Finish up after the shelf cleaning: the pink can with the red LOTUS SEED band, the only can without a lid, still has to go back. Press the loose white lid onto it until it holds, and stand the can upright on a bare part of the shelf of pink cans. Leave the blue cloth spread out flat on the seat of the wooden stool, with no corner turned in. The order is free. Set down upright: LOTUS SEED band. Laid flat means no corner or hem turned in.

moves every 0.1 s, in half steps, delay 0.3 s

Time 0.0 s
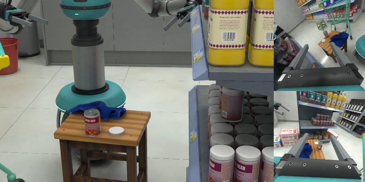C522 R403595668585517450451491413080e352617757 L539608698441535428437535569080e524605784

hold
L493508490502498501500
L480522476504496501500
L466540459506492502500
L456554444510490503500
L450560435512488504500
L448564431512488504500
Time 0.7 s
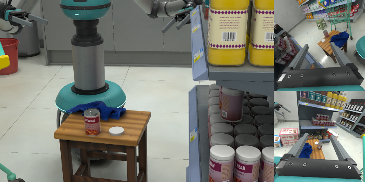C522 R403595668585517450451491413080e352617757 L535613693443537427434533568080e522607783

L446566430512488504500
L445566429512486504500
L444564431510486503500
L445566432512486504500
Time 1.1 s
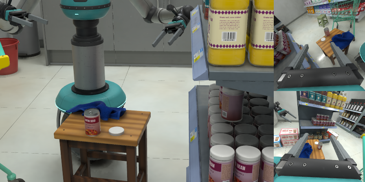C522 R403595668585517450451491413080e352617757 L523626678447542426428525565080e518613779

L445566432513488502500
L445566432513488502500e471534450
L445566432512486504500
L445566432512486504500
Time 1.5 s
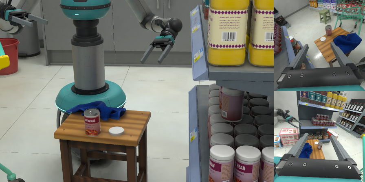C522 R403595668585517450451491413080e352617757 L511640663453547425422517560080e514619771

L445566432513488502500
L445566432513488502500
L444566431512486504500
L444566431512486504500
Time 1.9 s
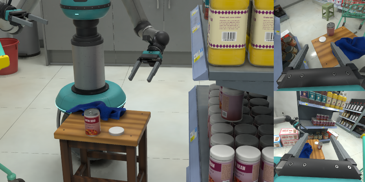C522 R403595668585518450451491413080e352617757 L499654647459553425416510553080e506626758

L447562436510488503500
L453556442510490503500
L461546455509492501500
L473532466507494500500
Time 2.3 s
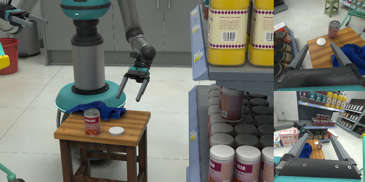C522 R403595668585518450451491413080e352617757 L488668632465558427411503545080e495630744

L484518481504496501500
hold
hold
hold
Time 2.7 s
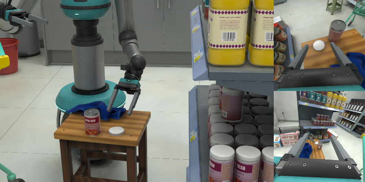C522 R403595668585517450451491413080e352617757 L481676624467561428409500541080e489630735

hold
L498516489
L495530477
L492538470
L494538471
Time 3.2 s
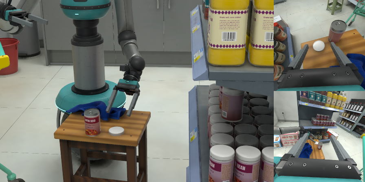C522 R403595668585517450451491413080e352617757 L481676624467561428409500541080e489630734

L495536477
L498532486
L497528493
L498524496
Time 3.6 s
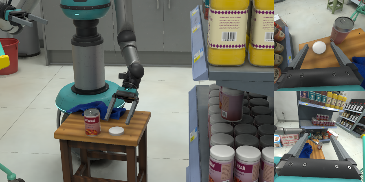C522 R403595668585517450451491413080e352617757 L480684618467561428409500541080e489628725

L500514497
hold
hold
hold
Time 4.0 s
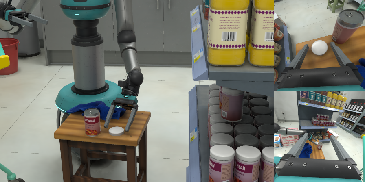C522 R403595668585517450451491413080e352617757 L479690616467561428409500541080e489627722

L500500500500500500460
L500500500500500500460
L500500500500500500460
L500500500500500500460
L500500500500500500460
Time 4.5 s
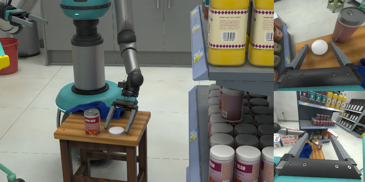C522 R403595668585517450451491413080e352617757 L479690616467561428409500541075e489627722

L500500500500498500490
L500496500500500500490
L500480500500500500490
L501460498
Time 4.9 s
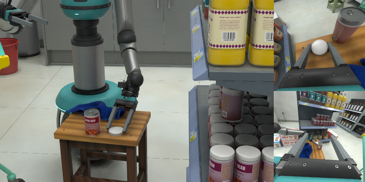C522 R403595668585517450451491413080e352617757 L479690616468561428409500541060e489627722

L498440499
L498422499
L496412499500498500500
L490410497e493504510
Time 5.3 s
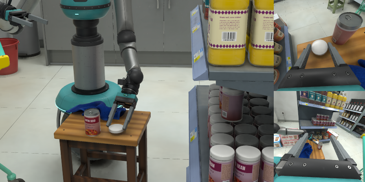C522 R403595668585517450451491413080e352617757 L479684616468561428409500541060e488628725

L466422496
L441440497500498500500
L422464496
L419486497500496500500
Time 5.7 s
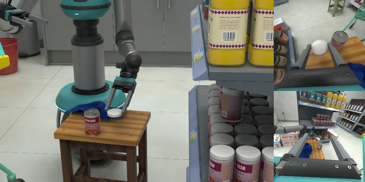C522 R403595668585517450451491413080e352617757 L478665616469562427408500540060e485629728

L431498497
L448502497
L471512499
L487520501
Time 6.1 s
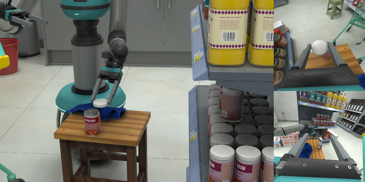C522 R403595668585517450451491413080e352617757 L461659616470562427407500538060e473628728

L497514500
L500506500
hold
hold
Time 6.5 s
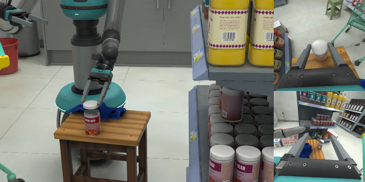C522 R403595668585517450451491413080e352617757 L456662616471562427407500538060e471628728

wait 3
L502510504
L501522508e510504510
L500524507
L499518504
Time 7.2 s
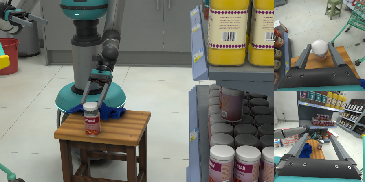C522 R403595668585517450451491413080e352617757 L456662616470562427407500538060e471628728

L499516502
L500516500
L500514500
L500512500
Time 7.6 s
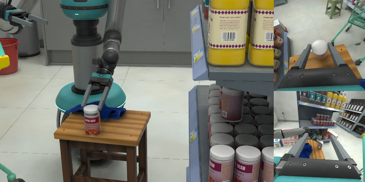C522 R403595668585517450451491413080e352617757 L456666617471562427407500538060e472629729

L502514501
hold
hold
L502506501
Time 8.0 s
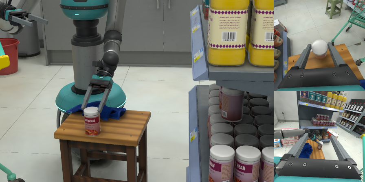C522 R403595668585517450451491413080e352617757 L456668617470561426407500538060e473629729

L502500501
L500492500
L500486500
L500488500
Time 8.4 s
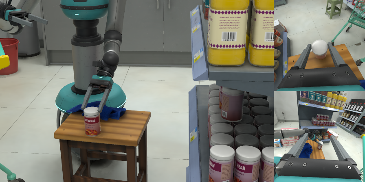C522 R403595668585517450451491413080e352617757 L456668617470561427407500538060e472629729

hold
hold
hold
L500488500
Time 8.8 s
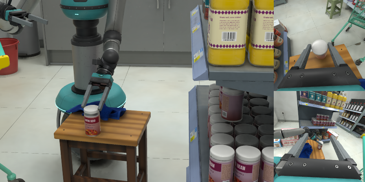C522 R403595668585517450451491413080e352617757 L456666617471562427407500538060e472629729

L500478500
L500484500
hold
hold
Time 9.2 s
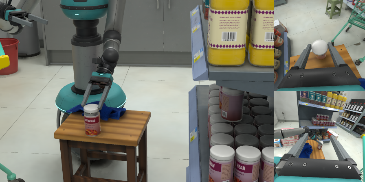C522 R403595668585517450451491413080e352617757 L456663617470562427407500538060e471629729

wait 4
L500510500
L498520499
L498520499
L500516500
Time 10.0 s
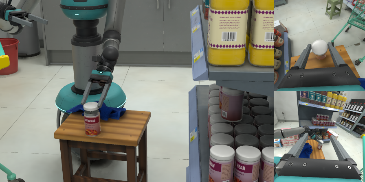C522 R403595668585517450451491413080e352617757 L456663617470562427407500538060e471629729

L500514500
L500516500
L502520501
L500522503
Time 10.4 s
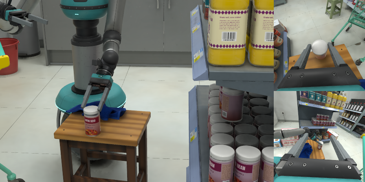C522 R403595668585517450451491413080e352617757 L456667616471561427407500538060e472629729

hold
hold
hold
L500510503
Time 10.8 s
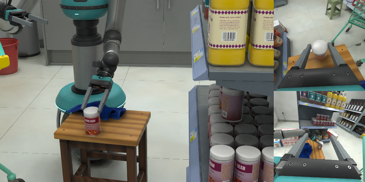C522 R403595668585517450451491413080e352617757 L456668616470560426407500538060e472629729

L500502503
L500492500e501500498
L500484500e503500500
hold
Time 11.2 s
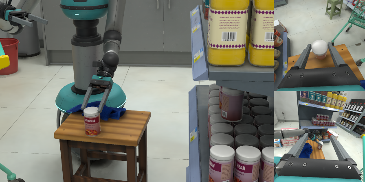C522 R403595668585517450451491413080e352617757 L456668617470561427407500538060e472629729

L498492499
hold
L500496500
hold
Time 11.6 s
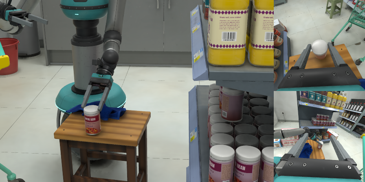C522 R403595668585517450451491413080e352617757 L456666617471562427407500538060e472629729

hold
L500506500
L500514500
L500510500
L500502500
hold
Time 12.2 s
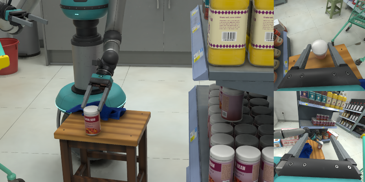C522 R403595668585517450451491413080e352617757 L456668617471562427407500538060e472629729

hold
L500502500500500500520
hold
hold
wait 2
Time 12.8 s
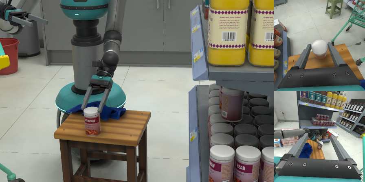C522 R403595668585517450451491413080e352617757 L456668616471561427407500538066e472629729

hold
L498508499
L498524496
L497540490
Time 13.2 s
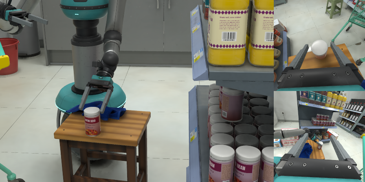C522 R403595668585517450451491413080e352617757 L456668616471561427407500538080e472629729

L496548488
L496544488
L496536492
L496520495
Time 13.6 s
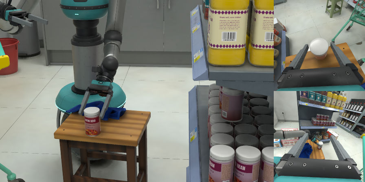C522 R403595668585517450451491413080e352617757 L455676614470561427407500538080e473628726

L498510499
hold
L500500500
hold
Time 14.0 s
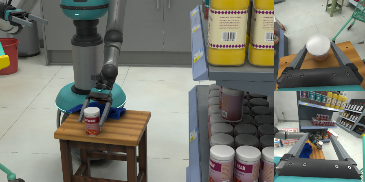C522 R403595668585517450451491413080e352617757 L455681613471561427407500538080e474627724

L500500500500500500460
L500500500500500500460
L500500500500500500460
L500500500500500500460
L500500500500500500460
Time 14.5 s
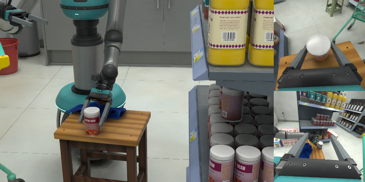C522 R403595668585517450451491413080e352617757 L455681613471561427407500538064e474627724

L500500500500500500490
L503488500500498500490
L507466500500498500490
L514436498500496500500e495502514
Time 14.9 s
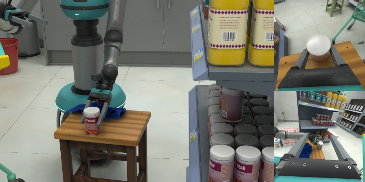C522 R403595668585517450451491413080e352617757 L455681613470561427407500538060e474627724

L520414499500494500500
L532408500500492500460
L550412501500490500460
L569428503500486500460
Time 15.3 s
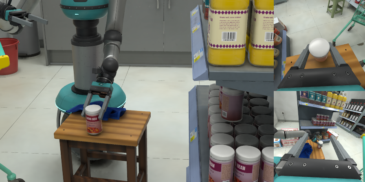C522 R403595668585517450451491413080e352617757 L458666613473561426406500534063e472628726

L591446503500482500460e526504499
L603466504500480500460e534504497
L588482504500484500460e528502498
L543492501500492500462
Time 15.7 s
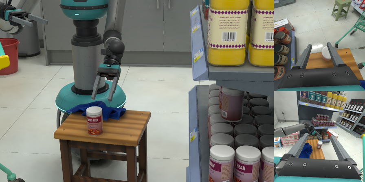C522 R403595668585517450451491413080e352617757 L472653614480561424403500525047e474628727

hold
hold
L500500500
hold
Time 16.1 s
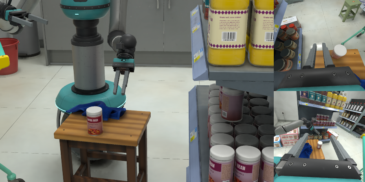C522 R403595668585517450451491413080e352617757 L484650615486561422402500518006e477629726

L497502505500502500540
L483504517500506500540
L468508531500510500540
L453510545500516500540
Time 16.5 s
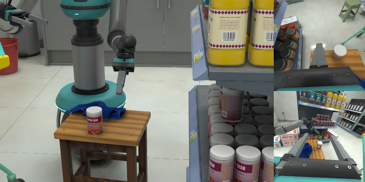C522 R403595668585517450451491413080e352617757 L483650615485561422402500518001e477629727

L446518555500518500540
L443534556500518500540
L446550545500514500540e497504549
L458558529500508500534
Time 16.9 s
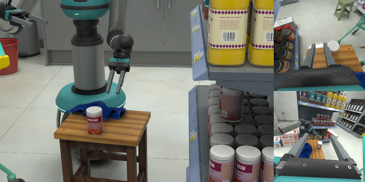C522 R403595668585517450451491413080e352617757 L473654626477562425405500530042e476630735

L472558515
L483546507
L489530505
L495514504
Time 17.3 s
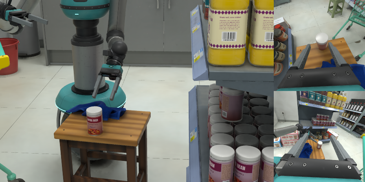C522 R403595668585517450451491413080e352617757 L465664631473562426406500535073e474630743

hold
L500500500
hold
hold
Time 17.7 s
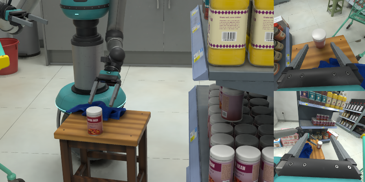C522 R403595668585517450451491413080e352617757 L464668631473562426406500535080e474630744

L494514484
L488528469
L486536458
L484536457
L482532456
L484528457
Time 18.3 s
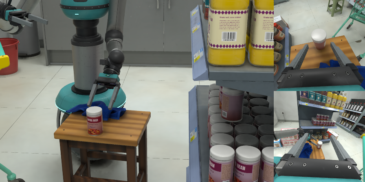C522 R403595668585517450451491413080e352617757 L462673626473562426406500535080e473630738

L487522464
L491518471
L494510484
hold
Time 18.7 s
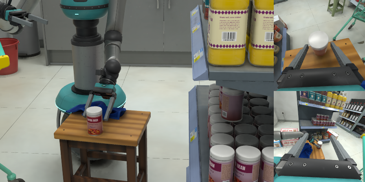C522 R403595668585517450451491413080e352617757 L458679617473562426406500535080e473628728

hold
hold
L500500500500500500460
L500500500500500500460
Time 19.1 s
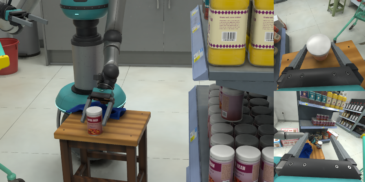C522 R403595668585517450451491413080e352617757 L457681614473562426406500535080e473628725

L500500500500500500460
L500500500500500500460
L500500500500500500460
L500500500500500500490
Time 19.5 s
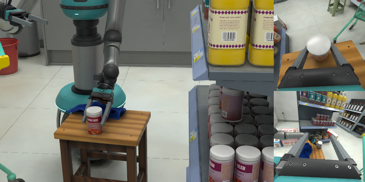C522 R403595668585517450451491413080e352617757 L457681614473562426406500535060e473628725

L500496500500500500490
L506478499500500500490
L511454498500498500500e499502512
L517426497500496500500e494502513
L524410500500494500500e499502512
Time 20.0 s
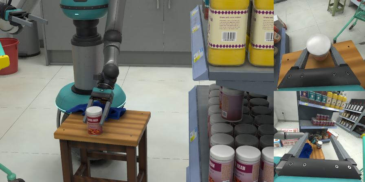C522 R403595668585517450451491413080e352617757 L458679615473562426406500535060e472628726

L539404501499490502500e507502507
L556412500499488502500
L578430501498486499500
L595450501498482499500
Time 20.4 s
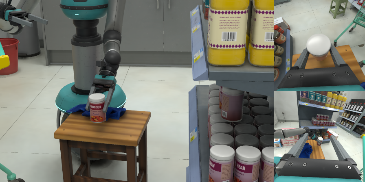C522 R403595668585517450451491413080e352617757 L465660615477562425404500529060e472628728

L606468502500480500500
L608478503500478500500
L610480504500478500500
L609482506498478499500e506496482
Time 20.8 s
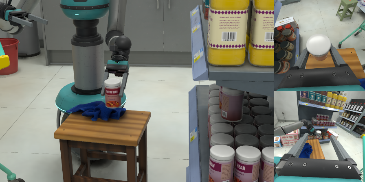C522 R403595668585517450451491413080e352617757 L482651615486562423402500518060e476629727

L609484506498478499500e505494479
L607484505501480498500e524496480
L611482505501480498500e538496481
L609482506500478500500e540494482
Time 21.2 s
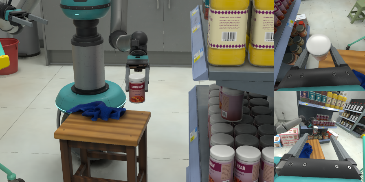C522 R403595668585517450451491413080e352617757 L509647617500561421400500500060e480628724

L609482506500478500500e528490474
L609484506500478500500e520486465
L609486506501480498500
L609488506500482497500
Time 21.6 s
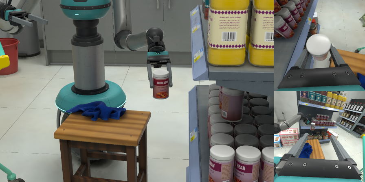C522 R403595668585517450451491413080e352617757 L533643618512562422401500484060e487627719

L609492499498486499500
L606498496500488500500
L598502493500490500500
L585502494500494500500
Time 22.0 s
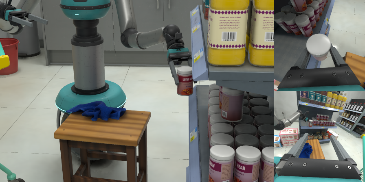C522 R403595668585517450451491413080e352617757 L553642618521561424404500474060e496623713

L563502493501496498500
L544500497e533482494
L520502499e519492501
hold
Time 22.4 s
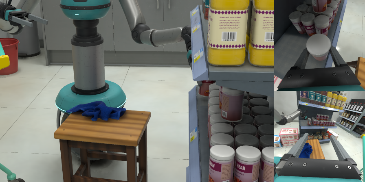C522 R403595668585517450451491413080e352617757 L572642617524562425405500469060e508616708

hold
hold
L502510501
L503522500
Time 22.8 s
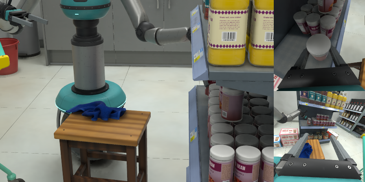C522 R403595668585517450451491413080e352617757 L574643617525562426405500468060e510615708

L504528501
L504524501
hold
L502504501500498500500
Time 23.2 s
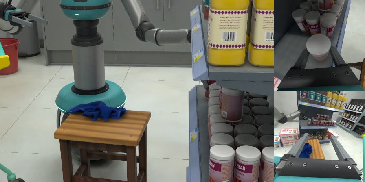C522 R403595668585517450451491413080e352617757 L575647616525562426405500468060e511615708

hold
hold
L500506500501500498520
hold
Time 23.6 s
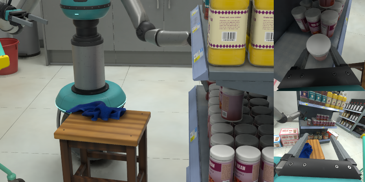C522 R403595668585517450451491413080e352617757 L575648616525561425405499468060e511615708

hold
hold
hold
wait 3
L498500503
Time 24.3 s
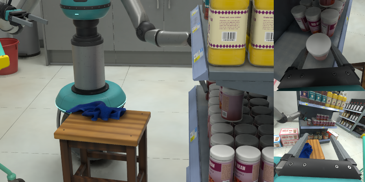C522 R403595668585517450451491413080e352617757 L575649616526562425405500468080e511615708

L492496521
L484492543
L474490565500502500500
L463490577500506500500
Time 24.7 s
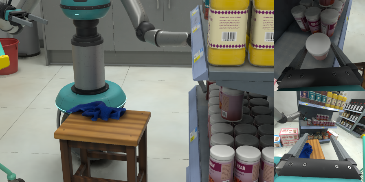C522 R403595668585517450451491413080e352617757 L575649618526562426405500468080e510617710

L440498570502512501500e466538569
L418506557502520501500
L402516538502528501500
L395520524502532501500
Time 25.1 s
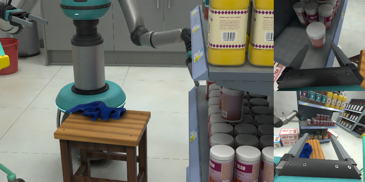C522 R403595668585517450451491413080e352617757 L566647633523562425404501472080e503625722

L390524517502534501500
L390524517503536500500
L391522519504536501500e477508543
L391522519503534502500e478504541
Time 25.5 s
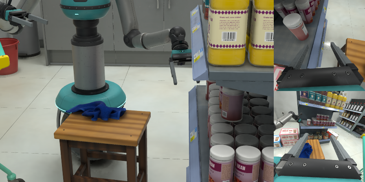C522 R403595668585517450451491413080e352617757 L541652640503563423400501496080e494630733

L393522520502534501500
L391522519502534501500
L393524520502534501500
L393526522502532501500
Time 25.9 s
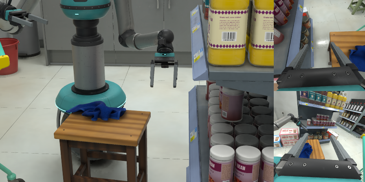C522 R403595668585517450451491413080e352617757 L518656644484565426402501522080e488631742

L396532522503528500500
L403538519504526501500
L417546517502520501500
L431546515502514501500
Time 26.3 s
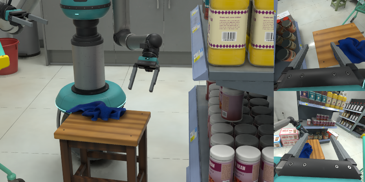C522 R403595668585517450451491413080e352617757 L498662648470566431409501541080e482631748

L447536512502508501500
L465524507500506500500
L483514503
hold
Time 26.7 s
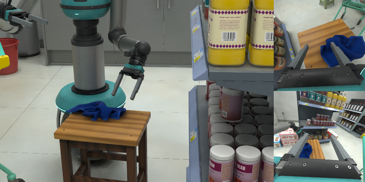C522 R403595668585517450451491413080e352617757 L482671651462567436414500551080e476630751

L500500500
hold
L501502498500500500460
L500516490500494500500
L501530478500488500500e505502493
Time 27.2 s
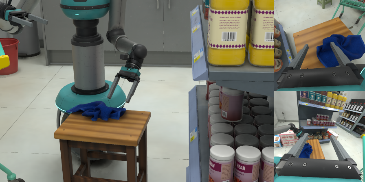C522 R403595668585517450451491413080e352617757 L480673652461567437415500552080e475630752

L499540474500488500500e515504493
L502542477500488500500e508502489
L500538486500490500500
L499536494
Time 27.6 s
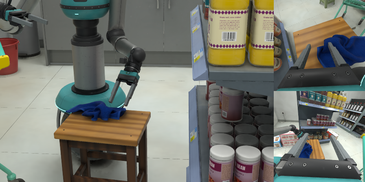C522 R403595668585517450451491413080e352617757 L480678648465567434412500547053e476630751

L500532500
L502526501
L500516500
L500506500
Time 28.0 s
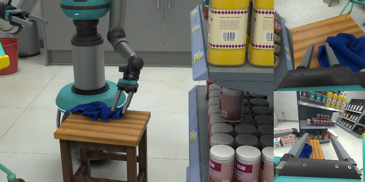C522 R403595668585517450451491413080e352617757 L480686646468567433410500543040e476631749

hold
hold
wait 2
L500506500500500500460
L500512500
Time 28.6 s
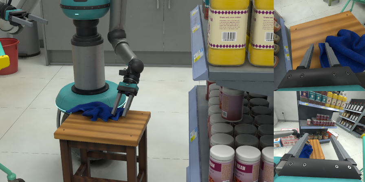C522 R403595668585517450451491413080e352617757 L480688646468567433410500543040e477631748

L500510500
hold
hold
hold
hold
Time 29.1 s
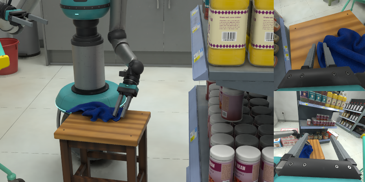C522 R403595668585517450451491413080e352617757 L480689646468566433410500543016e477631748

L502502497
L499492480500500500500
L495480459
L485476438497504500500
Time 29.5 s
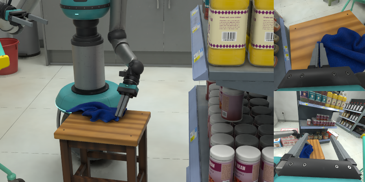C522 R403595668585517450451491413080e352617757 L480689646468566433410500543004e477631748

L477480425497506500500
L469492422497506500500
L462500422496506502500
L462504422496506502500
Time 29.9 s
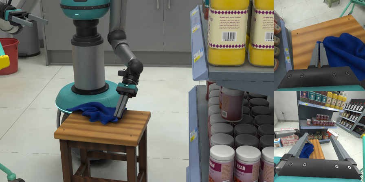C522 R403595668585517450451491413080e352617757 L477685633466565433411500545004e477630737

L462506422497508500500
L461506423497508500500
L465506429499506502500
L473504444499504502500
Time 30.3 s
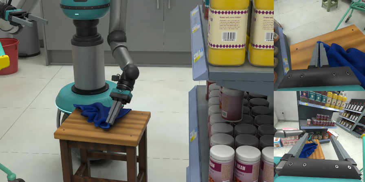C522 R403595668585517450451491413080e352617757 L470685619462563432413500549004e478627720

L481504462499504502500
L489502480
hold
hold
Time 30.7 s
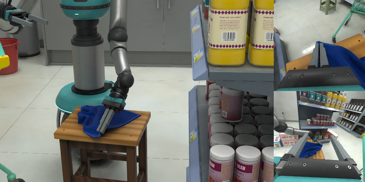C522 R403595668585517450451491413080e352617757 L464686605459562433415500552004e480619704

hold
hold
hold
L500502500500500500516
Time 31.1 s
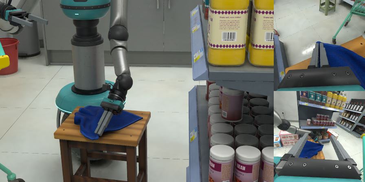C522 R403595668585517450451491413080e352617757 L463686603458562433415500553004e480618703

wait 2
L500498500
L500494500
L500478503
L503460510
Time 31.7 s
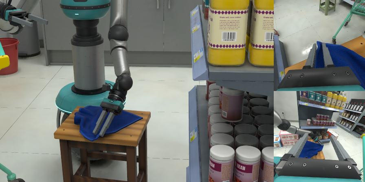C522 R403595668585517450451491413080e352617757 L463687603458562433415500553020e480618703

L508454533501500498500
L515460562
L519478584503498500500
L519494597504498498500e494532599
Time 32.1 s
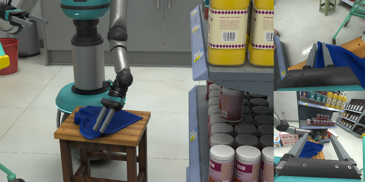C522 R403595668585517450451491413080e352617757 L464679606459562434415500553020e478622711

L520500603504498498500
L520502600
L518506589503500500500
L516510575503498500500
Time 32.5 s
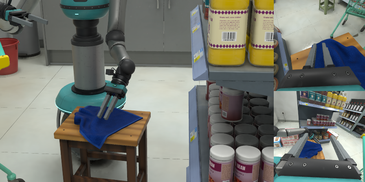C522 R403595668585517450451491413080e352617757 L468677626461565435414500551020e476629732

L510520551503498500500
L505530531
L502536514
L502538504
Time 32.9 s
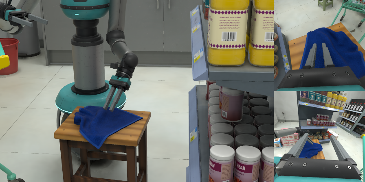C522 R403595668585517450451491413080e352617757 L471679642462566435414500550020e475630746

L502538501
L509534501500498500500
L532520500500492500500
L556508500500484497500
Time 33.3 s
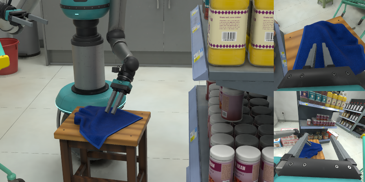C522 R403595668585517450451491413080e352617757 L472687644462566436414500551020e476631746

L573500500501478498500
L579500502500476500500
L583500500500476500500
L582502502500478500500
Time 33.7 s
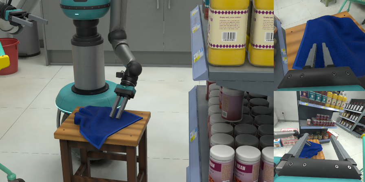C522 R403595668585517450451491413080e352617757 L480690644468566433410500544020e478631747

L580500501498478499500
L577500503500478500500
L559500503500482500500
L543500501501488498500
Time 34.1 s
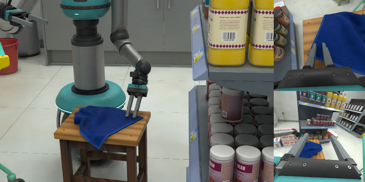C522 R403595668585517450451491413080e352617757 L498690644479566428404500528020e481631746

L523500502
L509500501500498500500
hold
L498500499
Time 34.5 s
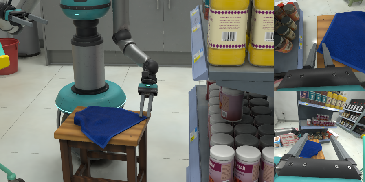C522 R403595668585517450451491413080e352617757 L510690645488566426401500516020e483631745

L498500499
hold
hold
hold
hold
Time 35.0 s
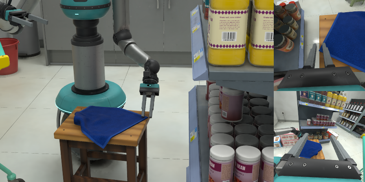C522 R403595668585517450451491413080e352617757 L510690645488566426401500516020e483631745

L500478503
L497456505
L478444507500506500500e491500520
L453444504500514500500e489498522
L424466503500522500500
L402488499500528500500
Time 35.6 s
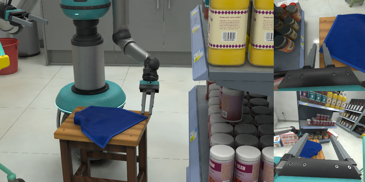C522 R403595668585517450451491413080e352617757 L509684645488566426401500516020e481631748

L394500498500530500500
L394502498500530500500
L407504500500526500500
L424510500500522503500
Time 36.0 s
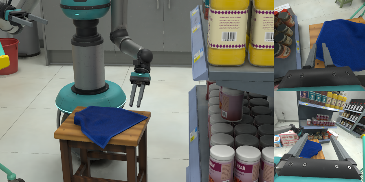C522 R403595668585517450451491413080e352617757 L489678646474567430407500536020e477630750

L448520500500516503500
L472528502500510500500
L487534501
L496538499
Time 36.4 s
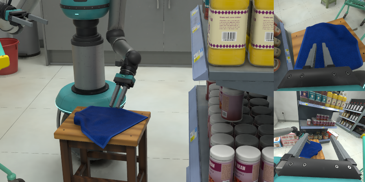C522 R403595668585517450451491413080e352617757 L472680646462567436414500550020e474630749

L503538500
L510534500500496500500
L531520498500490500500
L557506496500484500500
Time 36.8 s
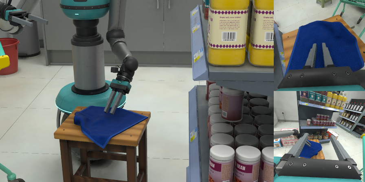C522 R403595668585517450451491413080e352617757 L471688646461567436415500552020e475630748

L575500494500480500500
L579502492500478500500
L582502492500478500500
L581500493500476500500e522502496
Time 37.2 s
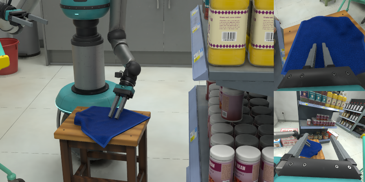C522 R403595668585517450451491413080e352617757 L479690645467566433410500545020e478631747

L581500493500476500500
L575502494501478498500
L561500494500484497500
L541500497498488499500
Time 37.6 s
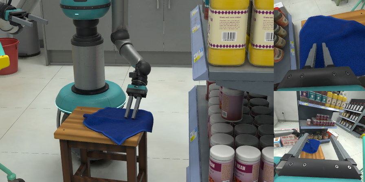C522 R403595668585517450451491413080e352617757 L496690643478566428404500529020e482631746

L521502498500494500500
hold
hold
L500500500
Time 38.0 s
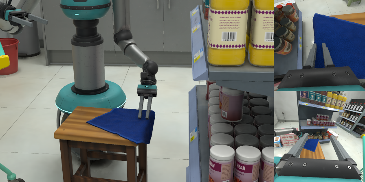C522 R403595668585517450451491413080e352617757 L508690643486566426402500518020e484631744

hold
hold
hold
hold
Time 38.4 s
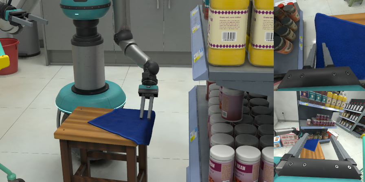C522 R403595668585517450451491413080e352617757 L508690642487566426402500518020e484631744

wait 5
L475500504500506500500
L451500507500512500500
L435502508500516500500
L434496507502518501500
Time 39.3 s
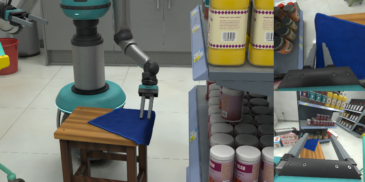C522 R403595668585517450451491413080e352617757 L505690643484566426402500521020e484631745

L452466505502514501500
L467438501500510500500
L450436499500514500500
L419452494499522502500
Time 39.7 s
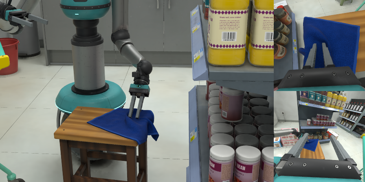C522 R403595668585517450451491413080e352617757 L493685644477566429405500531020e480631747

L395470492499528502500
L390482493499532502500
L394488494499530502500e491500489
L407492496500526500500e513502492
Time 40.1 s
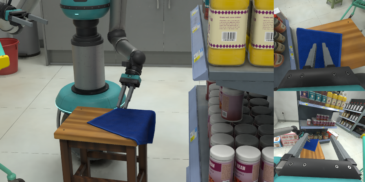C522 R403595668585517450451491413080e352617757 L478677644467566433410500544020e475630748

L428494498500520500500e516502492
L452496498500514500500
L476498500499508502500
L493500500
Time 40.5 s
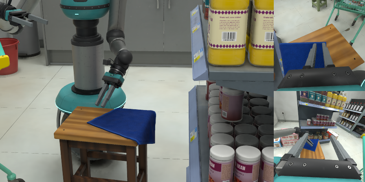C522 R403595668585517450451491413080e352617757 L458675643455566440420500560020e475631746

hold
hold
hold
hold
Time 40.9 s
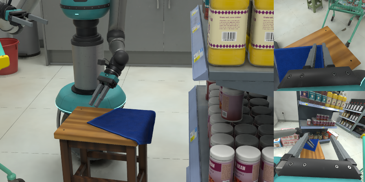C522 R403595668585517450451491413080e352617757 L455675643452566442423500563020e475631746

hold
hold
hold
hold
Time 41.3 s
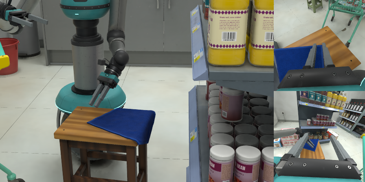C522 R403595668585517450451491413080e352617757 L455675642452566442423500563020e475631746

hold
hold
hold
hold
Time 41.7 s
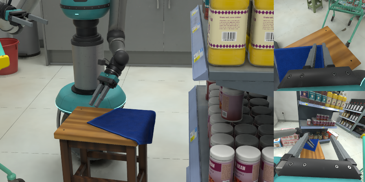C522 R403595668585517450451491413080e352617757 L455675642452566442423500563020e475631745

hold
hold
hold
L504520491500502500500
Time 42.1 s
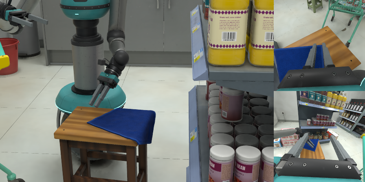C522 R403595668585517450451491413080e352617757 L455675642452566442423500563020e475631746

L508540481500504500500
L509548480500506500500
L507548483
L505544489500502500500
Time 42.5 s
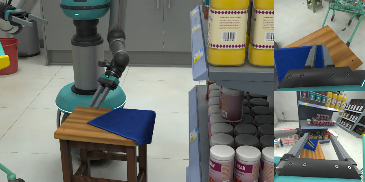C522 R403595668585517450451491413080e352617757 L456679640452566442424500564020e477631743

L501538496
L491528499500502500500
L478520499
L455510498500502500500
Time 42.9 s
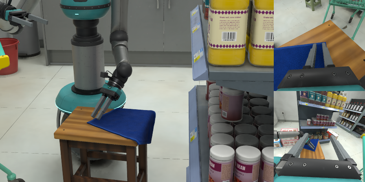C522 R403595668585517450451491413080e352617757 L457688638450566443425500566020e479631737

L435504498499504502500
L425504496
L424504490500502500500e474494484
L430504475500498500500e488494472
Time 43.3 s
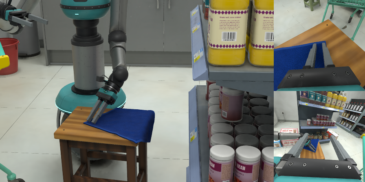C522 R403595668585517450451491413080e352617757 L449690637448565444426500568020e476630736

L444504455499492502500e494492457
L461506441499486502500e490486444
L477506435499482502500e491482437
L486506444500484500500e490480444
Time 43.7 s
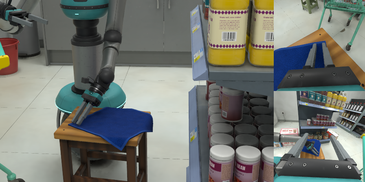C522 R403595668585517450451491413080e352617757 L434690631449564442425500566020e472629730

L493506458500488500500
L495506479
L499506494
hold
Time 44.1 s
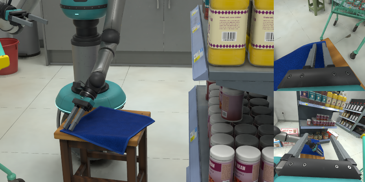C522 R403595668585517450451491413080e352617757 L431690619455562436418500558020e470625719

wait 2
L500482503
L507458507e502512531
L521442522501500498500e517520549
L538444539501502498500
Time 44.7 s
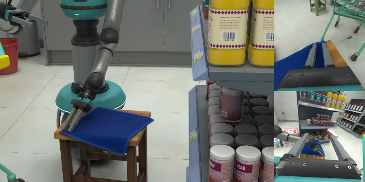C522 R403595668585517450451491413080e352617757 L431689619455562436418500557020e469625719

L553464560503504500500
L568488573504504498500
L573500581504504498500
L574502582503504500500
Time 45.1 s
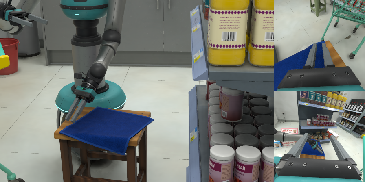C522 R403595668585517450451491413080e352617757 L436679625456563437418500558020e474629731

L575504580503506500500e564500575
L574504579502506497500e565494571
L570502577502504497500e559488569
L566502573503504500500
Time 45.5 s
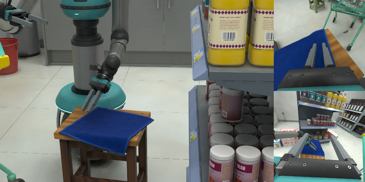C522 R403595668585517450451491413080e352617757 L452679642455566440420500560020e486631748

L553510557503504500500
L537520541
L523530523501502498500
L511538513
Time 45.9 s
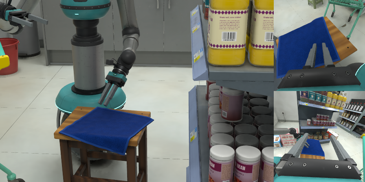C522 R403595668585517450451491413080e352617757 L468680659454568443422500563020e497628761

L502540504
L498538503
L484526513500498500500
L466512527500496500500
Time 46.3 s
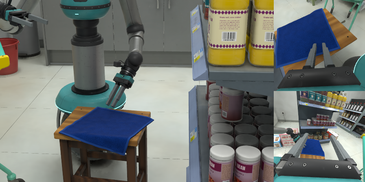C522 R403595668585517450451491413080e352617757 L471686663453568444423500564020e499627762

L453504538501494498500
L449498540501494498500
L456484535503496500500
L470466525
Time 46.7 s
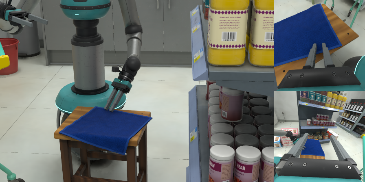C522 R403595668585517450451491413080e352617757 L466691666455568443422500562020e493627767

L484444513500498500500
L495428504
L500436497
L501456498e504498505
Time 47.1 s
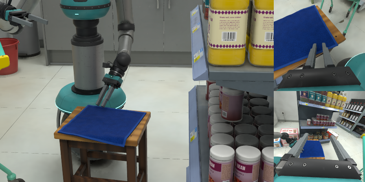C522 R403595668585517450451491413080e352617757 L458686673457569442420500560020e486625774

L501478498
L500492500
hold
hold
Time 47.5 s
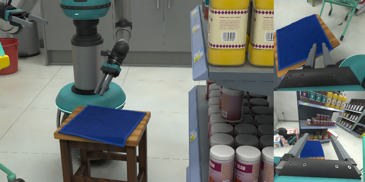C522 R403595668585517450451491413080e352617757 L458674673457569442420500560020e485624776

L521504491500496500500
L548510480500490500500
L574512469500484500500
L590516463498480499500
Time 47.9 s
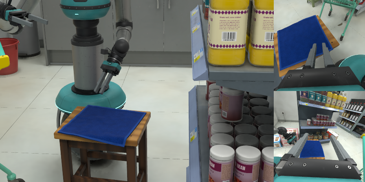C522 R403595668585517450451491413080e352617757 L459674673458569441419500559020e485624776

L601518461497478500500
L604518461499476502500
L601516461500476500500e532506469
L591516464498480499500
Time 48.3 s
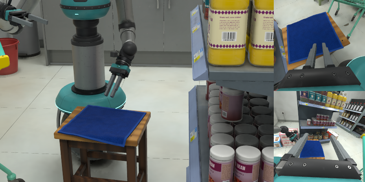C522 R403595668585517450451491413080e352617757 L477677665466568436412500547020e491626771

L570522474498484499500
L546530484500488500500
L523536492
L510538497
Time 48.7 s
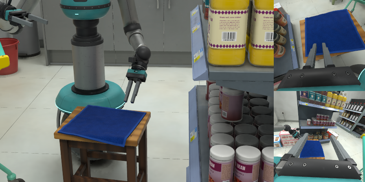C522 R403595668585517450451491413080e352617757 L495680658474568431406500535020e497627765

L499536504500498500500
L496532512501494498500
L491520526501490498500
L489504536501486498500
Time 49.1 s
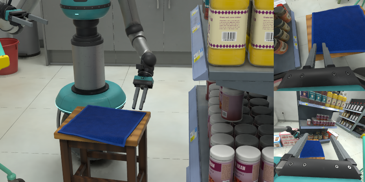C522 R403595668585517450451491413080e352617757 L500688657477568430405500531020e497627762

L491486537503488500500
L493468527503490500500
L496442512
L499428502500498500500
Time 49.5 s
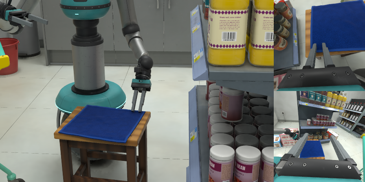C522 R403595668585517450451491413080e352617757 L498690663484568429403500523020e490627768

L501436498
L501454498
L500476500e507498505
hold
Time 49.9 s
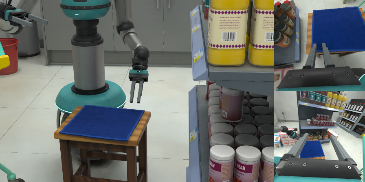C522 R403595668585517450451491413080e352617757 L498678665486569429402500520020e485625772

hold
hold
L501480498500500500540
L501460498500500500540
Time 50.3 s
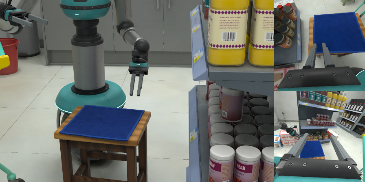C522 R403595668585517450451491413080e352617757 L498673665485569429402500520020e486625773

L500446500500500500540
L498442499500500500540
L498450499500500500539
L500464500
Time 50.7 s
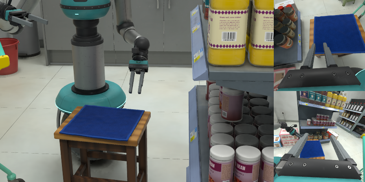C522 R403595668585517450451491413080e352617757 L498668665486569429402500520036e486625773

L500482500
hold
hold
hold
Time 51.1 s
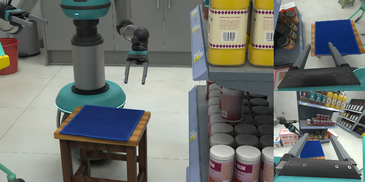C522 R403595668585517450451491413080e352617757 L498658665486569429402500520072e486625773

hold
hold
hold
hold
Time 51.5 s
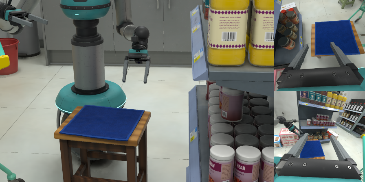C522 R403595668585517450451491413080e352617757 L497658665486569429402500520080e486625773

hold
hold
hold
hold
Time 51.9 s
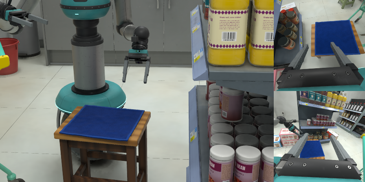C522 R403595668585517450451491413080e352617757 L497658665486569429402500520080e486625773

hold
hold
hold
hold
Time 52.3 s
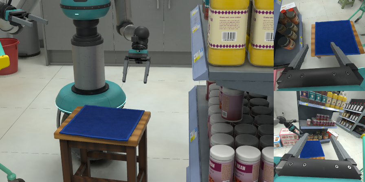C522 R403595668585517450451491413080e352617757 L497658665486569429402500520080e486625773

done
